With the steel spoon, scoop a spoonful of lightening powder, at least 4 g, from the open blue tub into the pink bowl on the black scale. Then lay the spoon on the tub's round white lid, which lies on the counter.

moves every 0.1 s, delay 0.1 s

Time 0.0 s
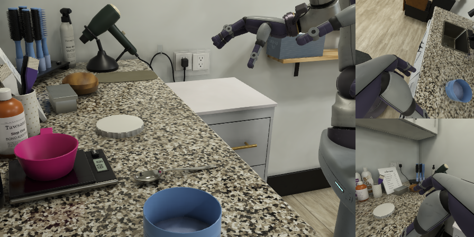C522 R540556512433569472435464567106t516488636i528615637m506616638r482616634 L569541419428568485439449561106t517512636i528385637m506384638r482384634

hold
Lm500501500
Lm500519500r501510502
Lm500542495r504541499
Lm500565476r506569479
Li500501500m500560461r505569459
Lr503542463
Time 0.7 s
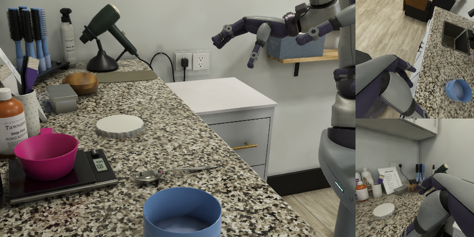C522 R540556512433569472435464567106t516488636i528615637m506616638r482616634 L569541419428568485439449561078t517512636i528385637m505449618r488451617

hold
Lr500505490
Li500501500r500504491
L497502501500500499500t500494501i499509501
L493506502500501498500t500489501i499514501
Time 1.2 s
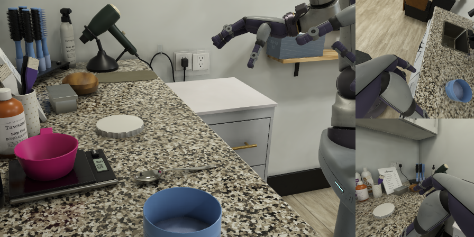C522 R540556512433569472435464567106t516488636i528615637m506616638r482616634 L569541419428568485439449561070t517512636i528387637m506464599r489469590

L486512504499502496500t500487501i499514501
L479519506499503494500t500488500i499512499
L473523509498504493500t500490498i499511490
L471524509498504492500t500490492i499511483
L470524509498504491500t500489484i499512478
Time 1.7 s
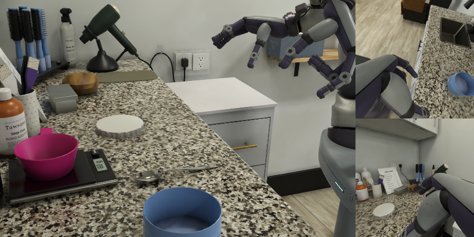C522 R540556512433569472435464567106t516488636i528615637m505616638r482616634 L557552423436576487437458565038t517492635i526410630m505464599r489470588

L471525508499504492500t500487481i499511484
L471525509499504492500t500489486i499511492
L471525509498504492500t500489491i499509498
L471525509498504492500
L470525509499504492500
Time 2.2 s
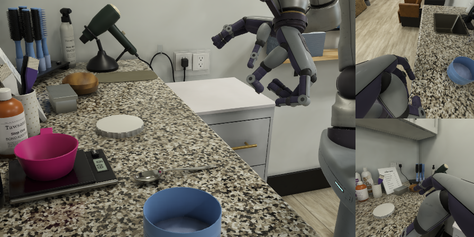C522 R540556512433569472435464567106t516488636i528615637m506616638r482616634 L542566428448585489436470571013t517474614i525426615m506464599r489470588

L470524509499504493500
L471524509498504493500t500498499i500503498m500501498r500500499
L472524509498504492500i500500499m500500499r500499500
L471525509499504492500i500502499m500500499r500500499
L470526508499504492500i500499501m500500501r500500501
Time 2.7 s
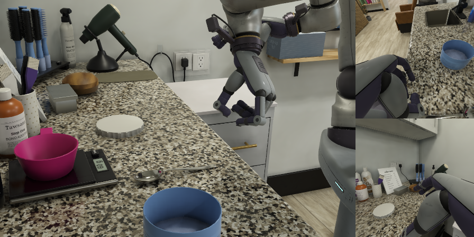C522 R540556512433569472435464567106t516488636i528615637m505616638r482616634 L526580433461592490438481576008t517471613i525428613m505464598r489469588

L470525509498504493500i500499501m500500501
L471525509498504493500
L473526508498504493500
L478527507499503494500
L485527505499502496500
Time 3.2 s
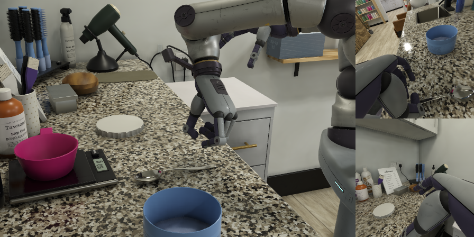C522 R540556512433569472435464567106t516488636i528615637m505616638r482616634 L512594437474596490441492580009t517471613i525427614m506464599r489469589

L492523502
L497517501500501500500
L499509500
L500503500
hold
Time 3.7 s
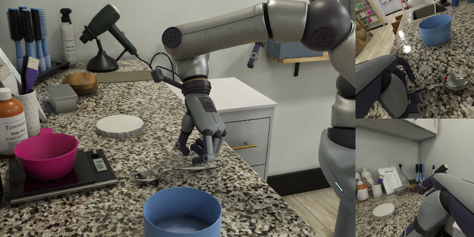C522 R540556512433569472435464567106t516488636i528615637m505616638r482616634 L510602438475596490442493581009t517471613i525427614m506464599r489469589

hold
L500500500
L499502500
L499504500
L498505500
L498505500500499500500
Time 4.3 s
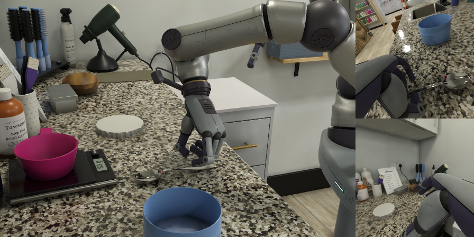C522 R540556512433569472435464567106t516488636i528615637m505616638r482616634 L510603438475596490442493581009t517471613i525427614m506464599r489469589

L498505500
L499505500
L499505500
L500505500
L500505500
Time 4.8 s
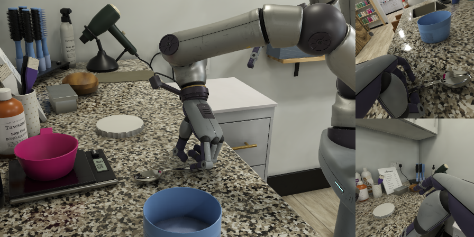C522 R540556512433569472435464567106t516488636i528615637m506616638r482616634 L509606438475596490441493581009t517471613i525427614m505464599r489469589

L500504500
L500504500
L500505500
L500505500
L500505500
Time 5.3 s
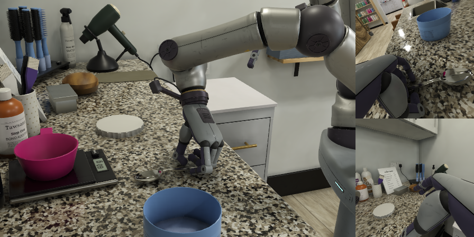C522 R540556512433569472435464567106t516488636i528615637m506616638r482616634 L509609438475596490441493581009t517471613i525427614m505464599r489469589

L500504500
L500500500
hold
Li500499501
hold
L500500500
hold
Lt500497500i500502500
Lt500495500i500505500
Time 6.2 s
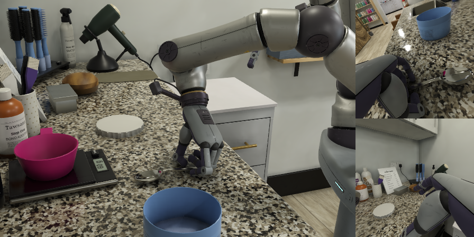C522 R540556512433569472435464567106t516488636i528615637m506616638r482616634 L509609438475596490441493581009t517471613i525427614m506464599r489469589

hold
Lt500497500i500505500
Lt500498500i500505500
Lt500498500i500505500
Lt500498500i500505500
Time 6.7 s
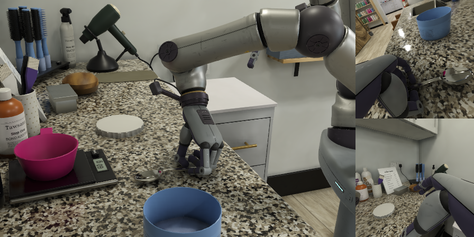C522 R540556512433569472435464567106t516488636i528615637m505616638r482616634 L509609437475596490441493581000t517465613i524436614m505464599r489469589

Lt500497500i500505500
Lt500497500i500505500
Lt500496500i500505500
Lt500499499i500502499m500500499r500500499
Lt501493495i500507494m500501496r500501496
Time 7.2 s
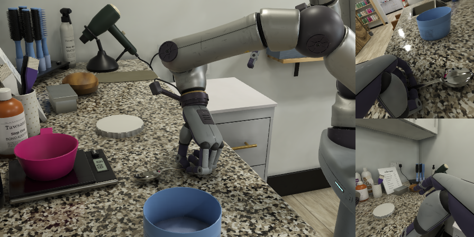C522 R540556512433569472435464567106t516488636i528615637m506616638r482616634 L509609437475596490441493581000t517462613i524441615m505464599r489469588

L499501500t502487492i499512489m500502495r500502495
Lt502486492i499512489m500502495r500501495
L500502500t502487493i499513491m500502495r500501495
Lt502489495i499508497m500502495r500501495
Lt502492496i500506499m500502495r500501495
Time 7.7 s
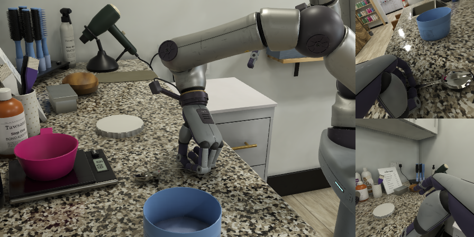C522 R540556512433569472435464567106t516488636i528615637m506616638r482616634 L509609437475596490441493581000t517459613i524444611m505467591r489471581

L500503500t502495496i500504499m500501495r500501495
Lt501498497i500502500r500500497
Lt501499498i500501501m500499500r500499500
Lm500499503r500499503
L500500500i500501501m500499504r500499504
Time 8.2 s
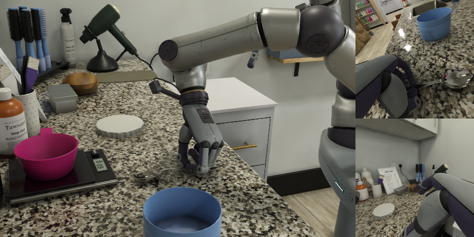C522 R540556512433569472435464567106t516488636i528615637m505616638r482616634 L509608437475596490441493581000t517459613i524444612m505467588r489471578

L500498500m500499504r500500504
L500496500
L500490500r500500502
L500484500t501498499i500503499
L500481500
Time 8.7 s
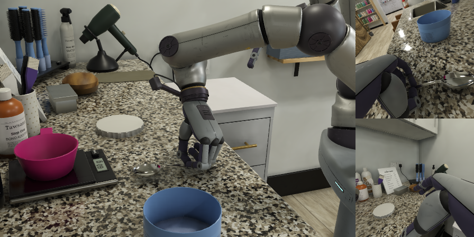C522 R540556512433569472435464567106t516488636i528615637m506616638r482616634 L509604437475596490441493581000t517459613i524443613m505466592r489471582

L500482500
L500486500
L500491500
L500496500
hold
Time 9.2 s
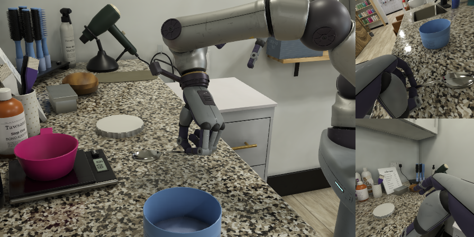C522 R540556512433569472435464567106t516488636i528615637m505616638r482616634 L509598437475596490441493581000t517459613i524443614m506466592r489471582

hold
L502497495499502499500m500500501
L505493488499504496500
L510487477498507493500m500500499r500500499
L513482468496510491500r500500498
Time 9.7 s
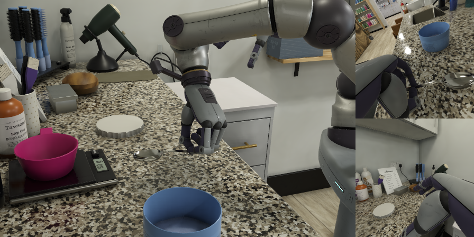C522 R540556512433569472435464567106t516488636i528615637m505616638r482616634 L511596434479597490445496583000t517459613i524443614m505466592r489471582

L514477463495512489500m500500497r500500497
L513476461495513488500m500501496r500500496
L513476460495513488500m500501496r500500496
L512476462495513488500m500501495r500501496
L510476462495513488500r500501496
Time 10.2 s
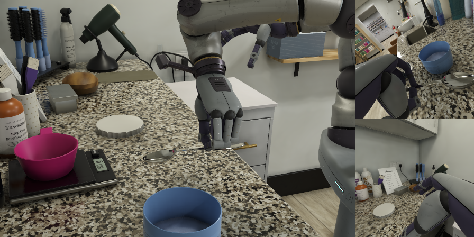C522 R540556512433569472435464567106t516488636i528615637m506616638r482616634 L519584413496599485467513593000t517459613i524443614m506467587r489471577

L509477463495513489500r500500498
L508477463495513489500i500502499
L507477464495513488500m500500501r500500501
L505480463495513488500t500499499r500500502
L504484463495513488500m500500502
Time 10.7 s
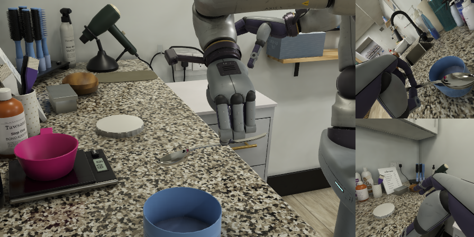C522 R540556512433569472435464567106t516488636i528615637m506616638r482616634 L524571393513596476494525597000t517459613i524443614m505467585r489471575

L503487464494513488500m500500502r500500502
L502489466494513488500
L501490467495513488500
L501490468495513489500m500500501r500500501
L500492470495513489500
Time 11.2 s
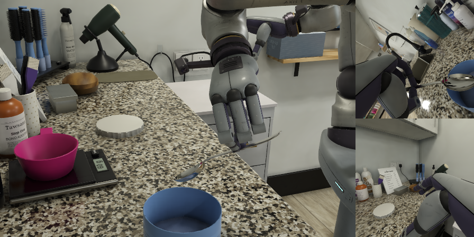C522 R540556512433569472435464567106t516488636i528615637m505616638r482616634 L525564373527589463524531592000t517459613i524443614m506467587r489472577

L499495474496512489500
L497504481495508490500
L496513488495505490500
L494520495495503491500
L495522499495501493500
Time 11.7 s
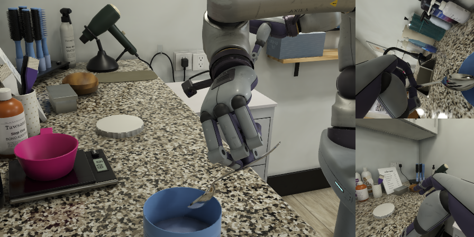C522 R540556512433569472435464567106t516488636i528615637m505616638r482616634 L524566362537579451545531584000t517459613i524443614m506467588r489472578

L496519501496500495500
L497512500497500496500
L498505500
hold
hold
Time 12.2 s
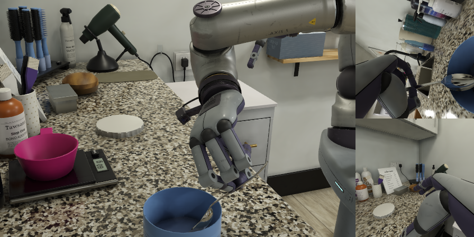C522 R540556512433569472435464567106t516488636i528615637m505616638r482616634 L523573362543573446548532582000t517459613i524443614m506467588r489472578

L500502501498500501500
L499503502496501502500
L498507502496501501500
L497511502497500499500
L497515502497500498500
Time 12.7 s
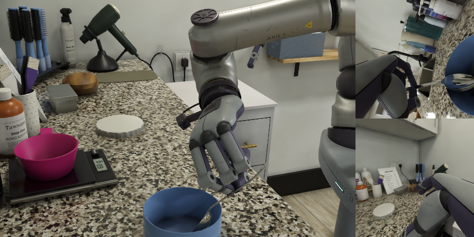C522 R540556512433569472435464567106t516488636i528615637m506616638r482616634 L522576362542570442548537579000t517459613i524443614m505467588r489472578

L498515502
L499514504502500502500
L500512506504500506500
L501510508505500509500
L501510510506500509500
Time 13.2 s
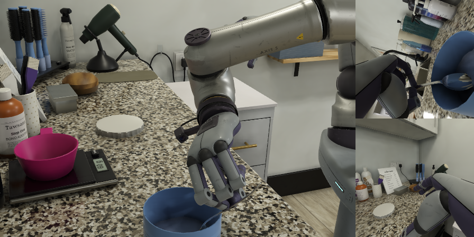C522 R540556512433569472435464567106t516488636i528615637m506616638r482616634 L522582364538573443546538580000t517459613i524443614m505467588r489472578

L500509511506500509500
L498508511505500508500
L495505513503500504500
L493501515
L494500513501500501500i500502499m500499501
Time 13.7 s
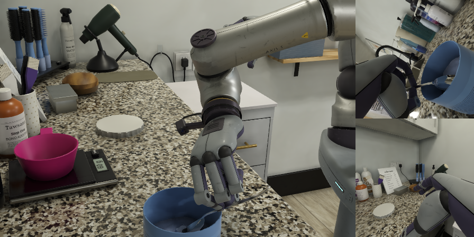C522 R540556512433569472435464567106t516488636i528615637m505616638r482616634 L520587371529581450542537583000t517458613i524444614m506467588r489472578

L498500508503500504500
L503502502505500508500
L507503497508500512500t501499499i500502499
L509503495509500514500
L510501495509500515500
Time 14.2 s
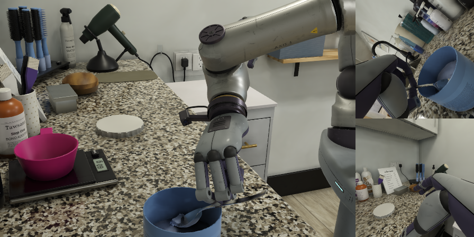C522 R540556512433569472435464567106t516488636i528615637m505616638r482616634 L521588373515590459536534587000t517458613i523444614m506466589r489472578

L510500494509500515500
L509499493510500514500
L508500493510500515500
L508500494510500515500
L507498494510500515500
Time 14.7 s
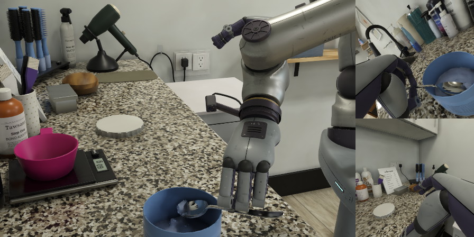C522 R540556512433569472435464567106t516488636i528615637m506616638r482616634 L524589371489596475527527592000t517458613i523444614m505466589r489472578

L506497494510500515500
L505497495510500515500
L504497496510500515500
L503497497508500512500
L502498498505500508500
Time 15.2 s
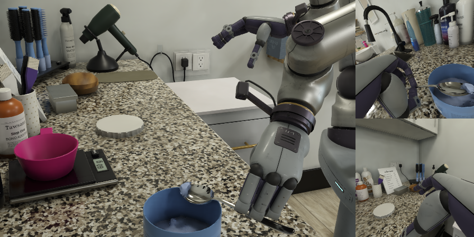C522 R540556512433569472435464567106t516488636i528615637m505616638r482616634 L526587369465593491521517596000t517458613i523444614m506466589r489472578

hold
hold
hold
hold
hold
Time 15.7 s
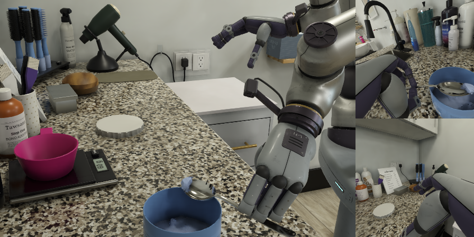C522 R540556512433569472435464567106t516488636i528615637m506616638r482616634 L526587369460592493520516597000t517458613i523444614m506466589r489472578

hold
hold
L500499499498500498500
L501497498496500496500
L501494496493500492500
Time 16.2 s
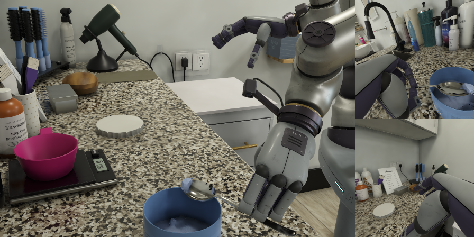C522 R540556512433569472435464567106t516488636i528615637m506616638r482616634 L526586368463592491521518596000t517458613i523444614m505466589r489472578

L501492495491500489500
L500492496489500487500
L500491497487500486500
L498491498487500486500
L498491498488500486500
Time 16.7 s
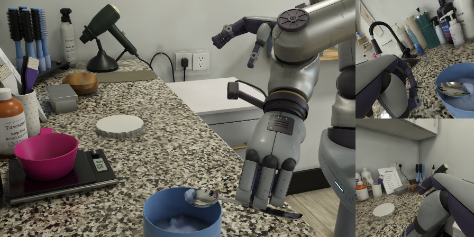C522 R540556512433569472435464567106t516488636i528615637m505616638r482616634 L527581365486595471527532591000t517458613i523444614m506466589r489472578

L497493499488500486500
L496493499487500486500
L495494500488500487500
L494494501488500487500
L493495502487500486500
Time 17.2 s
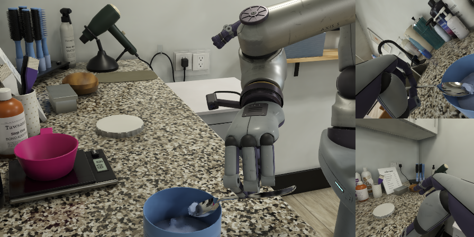C522 R540556512433569472435464567106t516488636i528615637m505616638r482616634 L526578364509587451537543582000t517458613i523444614m506466589r489472578

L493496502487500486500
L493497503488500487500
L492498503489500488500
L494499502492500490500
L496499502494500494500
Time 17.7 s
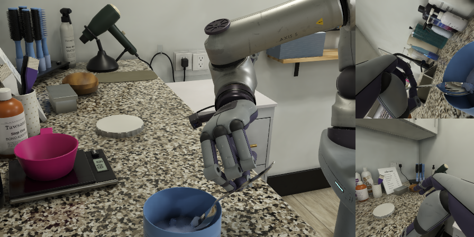C522 R540556512433569472435464567106t516488636i528615637m505616638r482616634 L523575365527570434548549573000t517458613i523444614m506466589r489472578

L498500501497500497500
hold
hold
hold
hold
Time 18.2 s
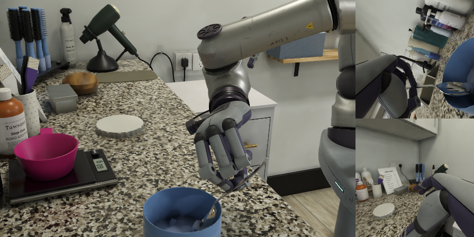C522 R540556512433569472435464567106t516488636i528615637m505616638r482616634 L522575365529568433550550571000t517458613i523444614m505466589r489472578

hold
L499502500
L499504501499500500500
L498508501498501499500
L498510501498501498500
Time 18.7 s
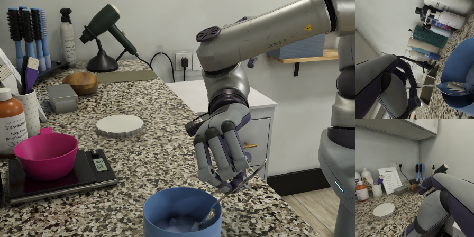C522 R540556512433569472435464567106t516488636i528615637m505616638r482616634 L522577365529567431550550570000t517458613i523444614m505466589r489472578

L497511500497501498500
L496510500497501499500
L494509502498501498500
L492506504498500498500
L488503505498500498500
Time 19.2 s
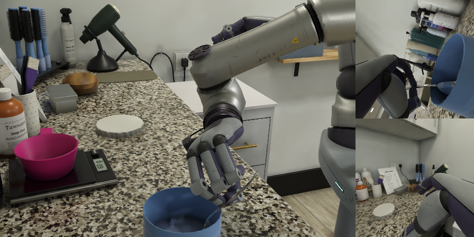C522 R540556512433569472435464567106t516488636i528615637m505616638r482616634 L520582366530563428553551567000t517458613i523444614m506466589r489472578

L486501505
L487501504
L489502503501500502500
L492504501503500504500
L495505499506501507500
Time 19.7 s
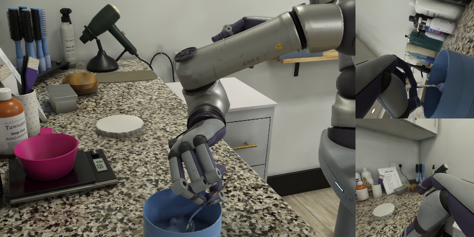C522 R540556512433569472435464567106t516488636i528615637m505616638r482616634 L513583368530564429552552568000t517458613i523444614m506466589r489472578

L497507496508501510500
L498509495510500512500
L498511496511500513500
L499510496511500513500
L500508496511500512500
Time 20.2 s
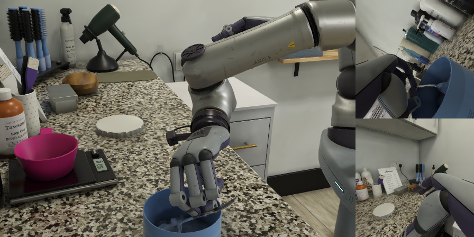C522 R540556512433569472435464567106t516488636i528615637m506616638r482616634 L511588366516578440543549576000t517458613i523444614m506466589r489472578

L501504496509500511500
L501499497507500509500
L502495497506501507500
L503491497505501506500
L505490497504501507500
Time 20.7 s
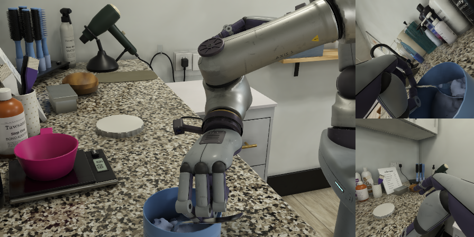C522 R540556512433569472435464567106t516488636i528615637m506616638r482616634 L511588365500588453535544583000t517458613i523444614m506466589r489472578

L507490496505501510500
L509491494507501513500
L509495495509501515500
L509498495509501515500
L507500496510501515500
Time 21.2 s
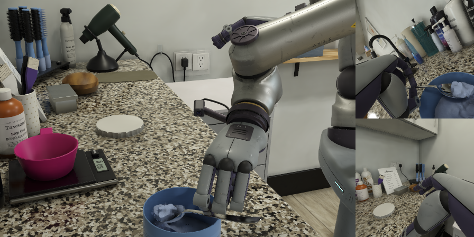C522 R540556512433569472435464567106t516488636i528615637m505616638r482616634 L514585363480591463527541587000t517458613i523444614m506466589r489472578

L506501496510501515500
L506501497510501515500
L505501497510500514500
L503501498508500511500
L501501500505500508500
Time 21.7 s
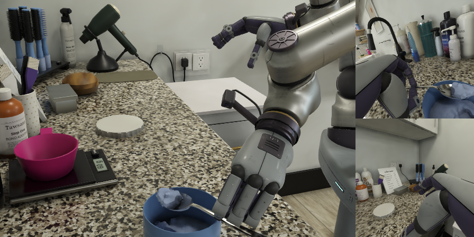C522 R540556512433569472435464567106t516488636i528615637m506616638r482616634 L516585362456587480518530594000t517458613i523444614m506466589r489472578

L501501500503500504500
L500500500
hold
hold
hold
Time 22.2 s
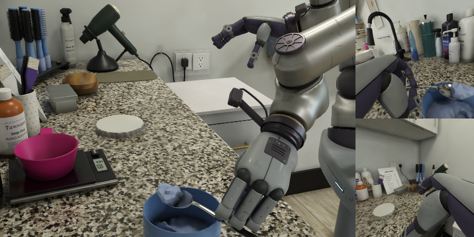C522 R540556512433569472435464567106t516488636i528615637m505616638r482616634 L516586362451586483516528595000t517458613i523444614m506466589r489472578

hold
L497497502499501501500
L493493505
L487488510499502502500
L482485514498503502500
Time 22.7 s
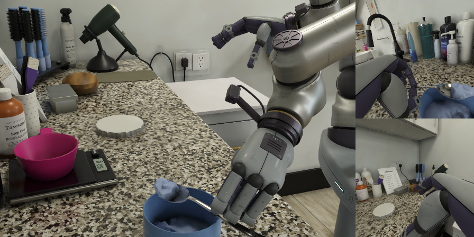C522 R540556512433569472435464567106t516488636i528615637m505616638r482616634 L514583363450585483517529594000t517458613i523444614m506466589r489472578

L475486519498504503500
L469488523498505504500
L465492526497505505500
L465496527496505505500
L463498528496506505500
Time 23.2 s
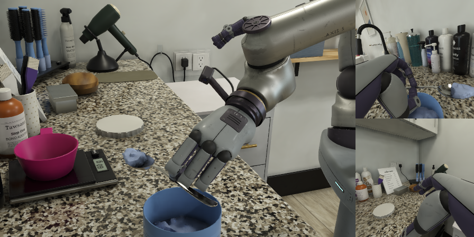C522 R540556512433569472435464567106t516488636i528615637m506616638r482616634 L496577377443580483523536591000t517458613i523444614m505466589r489472578

L463499527497506505500
L464500527497506505500
L465501527497505505500
L464503527497505505500
L463505528497506505500
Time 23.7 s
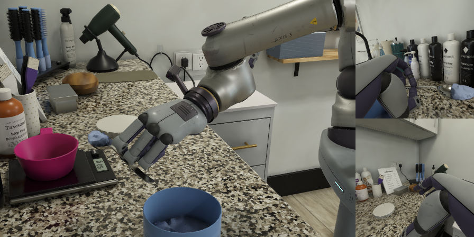C522 R540556512433569472435464567106t516488636i528615637m505616638r482616634 L478577390435575484528542586000t517458613i523444614m505466589r489472578

L463507528497506505500
L463508527496506505500
L465507525495505504500
L470504521494505503500
L476500515491504502500
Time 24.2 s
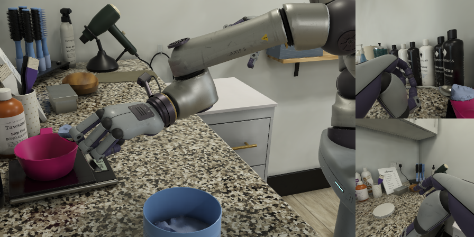C522 R540556512433569472435464567106t516488636i528615637m506616638r482616634 L457581406428568486534552578000t517458613i523444614m505466589r489472578

L482495508488503500500
L488492503485502498500
L491490500483502496500
L492488500482502496500
L492488501482501496500
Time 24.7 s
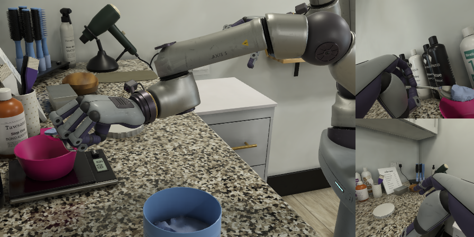C522 R540556512433569472435464567106t516488636i528615637m506616638r482616634 L450576407430565470540570559000t517458613i523444614m505466589r489472578

L493489502482501496500
L493490502482502496500
L492491504483503496500
L491490505482503495500
L492490506482504495500
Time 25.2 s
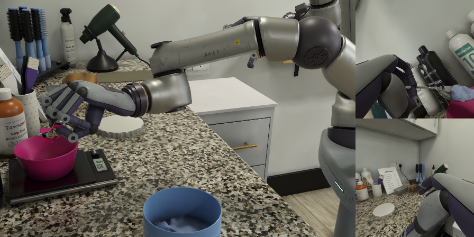C522 R540556512433569472435464567106t516488636i528615637m505616638r482616634 L446570408434558452549581531000t517458613i523444614m506466589r489472578

L492492507483505494500
L492492508483505494500
L492493509483505495500
L492494509483505495500
L492494510483505494500
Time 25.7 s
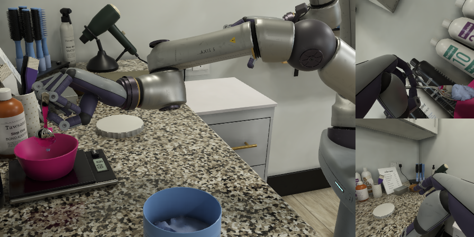C522 R540556512433569472435464567106t516488636i528615637m505616638r482616634 L442566412435548441559580499000t517458613i523444614m505466589r489472578

L492495511484505494500
L492497512484506494500
L492499512483506494500
L493498512484505495500
L495499511488504496500
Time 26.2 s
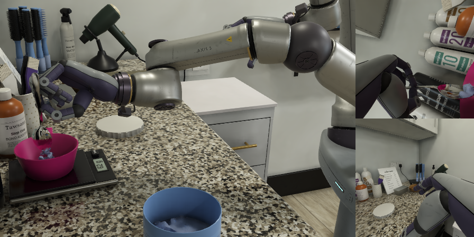C522 R540556512433569472435464567106t516488636i528615637m506616638r482616634 L438564417434537435566570472000t517458613i523444614m505466589r489472578

L496500508491503497500
L497500504495502499500
L499500502498501500500
hold
hold
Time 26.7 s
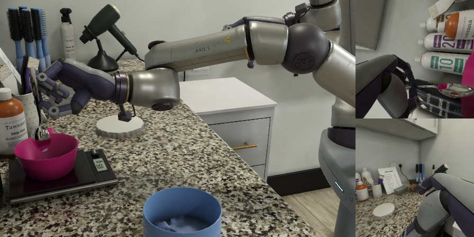C522 R540556512433569472435464567106t516488636i528615637m506616638r482616634 L436564420432531433567564462000t517458613i523444614m506466589r489472578

hold
hold
L502499498502499500500
L504497496504499501500
L508494493507498503500
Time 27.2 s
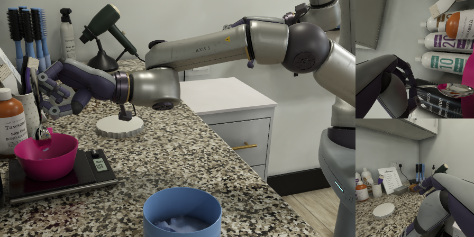C522 R540556512433569472435464567106t516488636i528615637m506616638r482616634 L437564419433532433567565463000t517458613i523444614m506466589r489472578

L512493490510497505500
L516492488513497506500
L518492488516496507500
L518493493517496507500
L516497501517496507500
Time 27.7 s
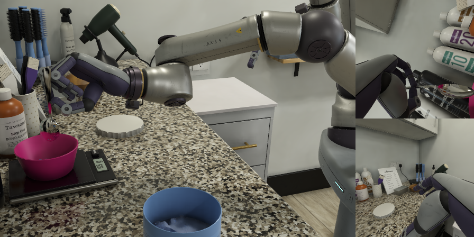C522 R540556512433569472435464567106t516488636i528615637m506616638r482616634 L445560414432540438561578484000t517458613i523444614m506466589r489472578

L515501511517496506500
L515506521517497504500
L514509530517498503500
L513511534517498503500
L513513538517497503500
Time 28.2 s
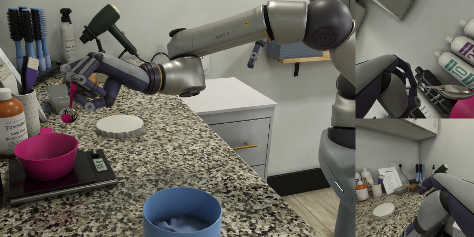C522 R540556512433569472435464567106t516488636i528615637m505616638r482616634 L453563427431553451553583516000t517458613i523444614m505466589r489472578

L513514538518497503500
L512515540518498502500
L510516539517498500500
L507518537517497497500
L505518532516497494500
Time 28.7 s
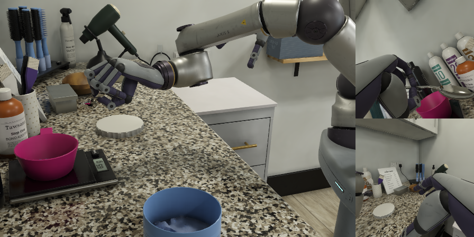C522 R540556512433569472435464567106t516488636i528615637m506616638r482616634 L459571446432564465549576542000t517458613i523444614m506466589r489472578

L503518530515498492500
L502519529515498490500
L502519530515498489500
L502519530514498489500
L502520530515498489500
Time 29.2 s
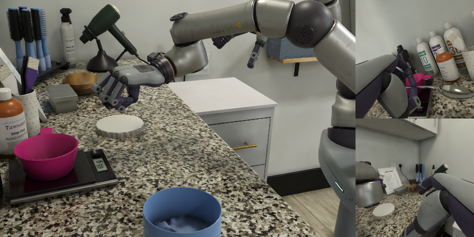C522 R540556512433569472435464567106t516488636i528615637m505616638r482616634 L461582464445582482557552563000t517458613i523444614m505466589r489472578

L503521530515498489500
L503521531515498489500
L504520532515498490500
L504519529514499491500
L503516525512499492500
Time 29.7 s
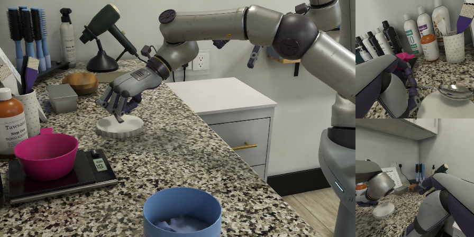C522 R540556512433569472435464567106t516488636i528615637m506616638r482616634 L464595483464593506562519576000t517458613i523444614m506466589r489472578

L502511517508499494500
L501506510505500496500
L501503505
hold
hold
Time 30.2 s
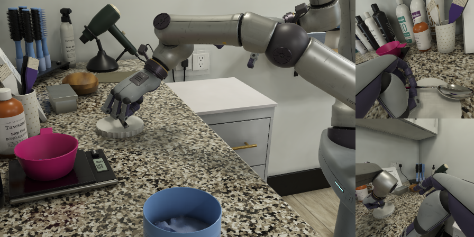C522 R540556512433569472435464567106t516488636i528615637m506616638r482616634 L465598489470594514562508578000t517458613i523444614m506466589r489472578

hold
L500501499501500500500
L500503500502500501500
L499504500503500501500
L500505500503500501500
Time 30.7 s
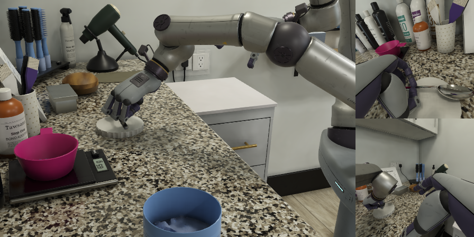C522 R540556512433569472435464567106t516488636i528615637m505616638r482616634 L465599489469594516562507578000t517458613i523444614m506466589r489472578

L500506499
L500505500
L500505500
L500505501
L500505500
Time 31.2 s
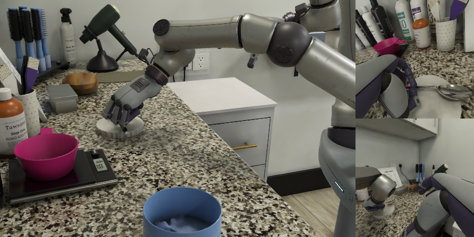C522 R540556512433569472435464567106t516488636i528615637m506616638r482616634 L465602489469593517562506578000t517458613i523444614m506466589r489472578

L500504500
L500504500
L500505500
L500505500
L500504500
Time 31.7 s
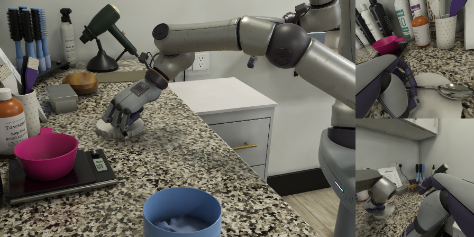C522 R540556512433569472435464567106t516488636i528615637m505616638r482616634 L465604489469593517562506578000t517458613i523444614m505466589r489472578

L500500500
hold
hold
hold
hold
hold
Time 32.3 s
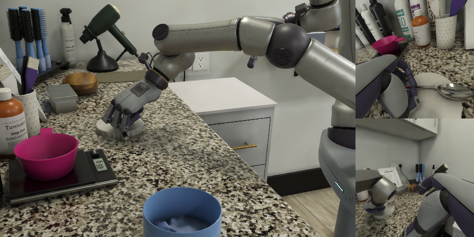C522 R540556512433569472435464567106t516488636i528615637m505616638r482616634 L465604489469593517562506578000t517458613i523444614m506466589r489472578

L500499500
Li500502499r500500501
Lt500501500i500498500m500500502r500499503
L500499500t500505501i501491501m500498507r500499507
Lt499507499i501486501m500497509r500498509
Lt500508500i501488500m500497508
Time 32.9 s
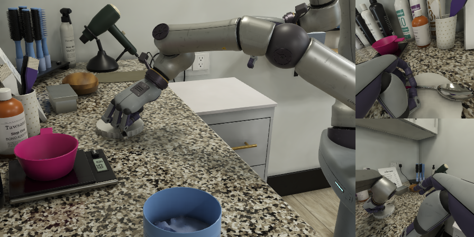C522 R540556512433569472435464567106t516488636i528615637m505616638r482616634 L465604489469593517562506578000t517461613i524439614m506466593r489471583

Lr500499504
hold
hold
hold
L500496500
L500490500t500502500i500498500
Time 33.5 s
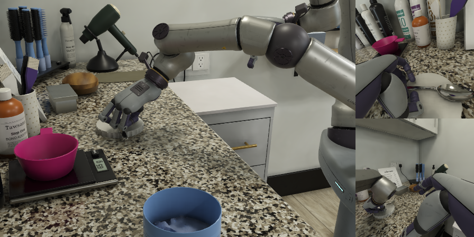C522 R540556512433569472435464567106t516488636i528615637m505616638r482616634 L465604489469593517562506578005t517468613i525430614m506463599r489470588

L502481500
L506474499t500503500i500498500
L516467496t500506502i501493500
L524464493t500503500i500498500
L530463492t500506502i501494500
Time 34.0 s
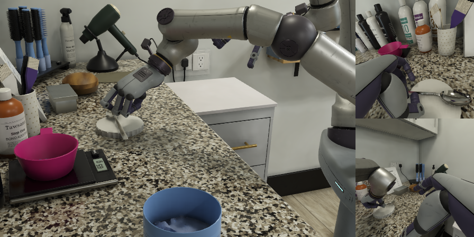C522 R540556512433569472435464567106t516488636i528615637m505616638r482616634 L470591487469593517562506578012t517473614i525424614m506463599r489470588

L530466492t500502500i500498500
L524475494t500507503i501493501
L516483496t500511510i501489513
L507492498t500514517i501485523
L502497499t496515518i501485520
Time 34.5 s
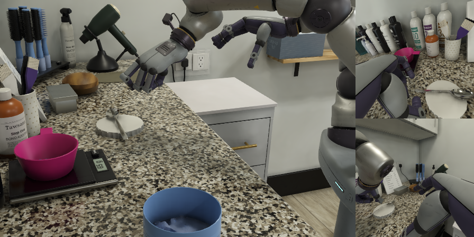C522 R540556512433569472435464567106t516488636i528615637m506616638r482616634 L482577484468593517562506578027t517483621i526414622m506463599r489470588

Lt497510512
Lt500505506i500496503
L500501500t505501501
Lt504501500
Lt500501500
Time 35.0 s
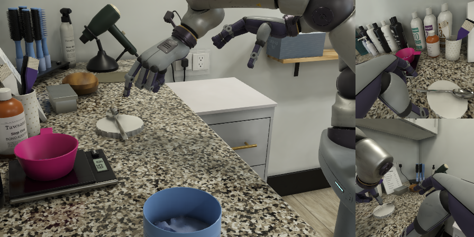C522 R540556512433569472435464567106t516488636i528615637m506616638r482616634 L482577484469593517562506578046t517495637i527402638m505463599r489470588

hold
hold
hold
hold
hold
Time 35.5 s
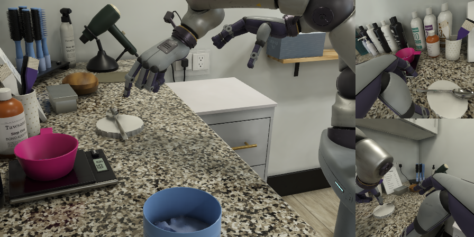C522 R540556512433569472435464567106t516488636i528615637m505616638r482616634 L482577484469593517562506578047t517496637i527402638m505463599r489470588

hold
hold
hold
hold
hold
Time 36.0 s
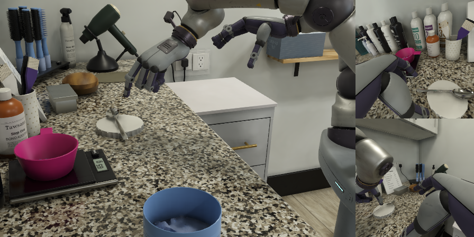C522 R540556512433569472435464567106t516488636i528615637m505616638r482616634 L482577484469593517562506578047t517496637i527402638m506463599r489470588

done
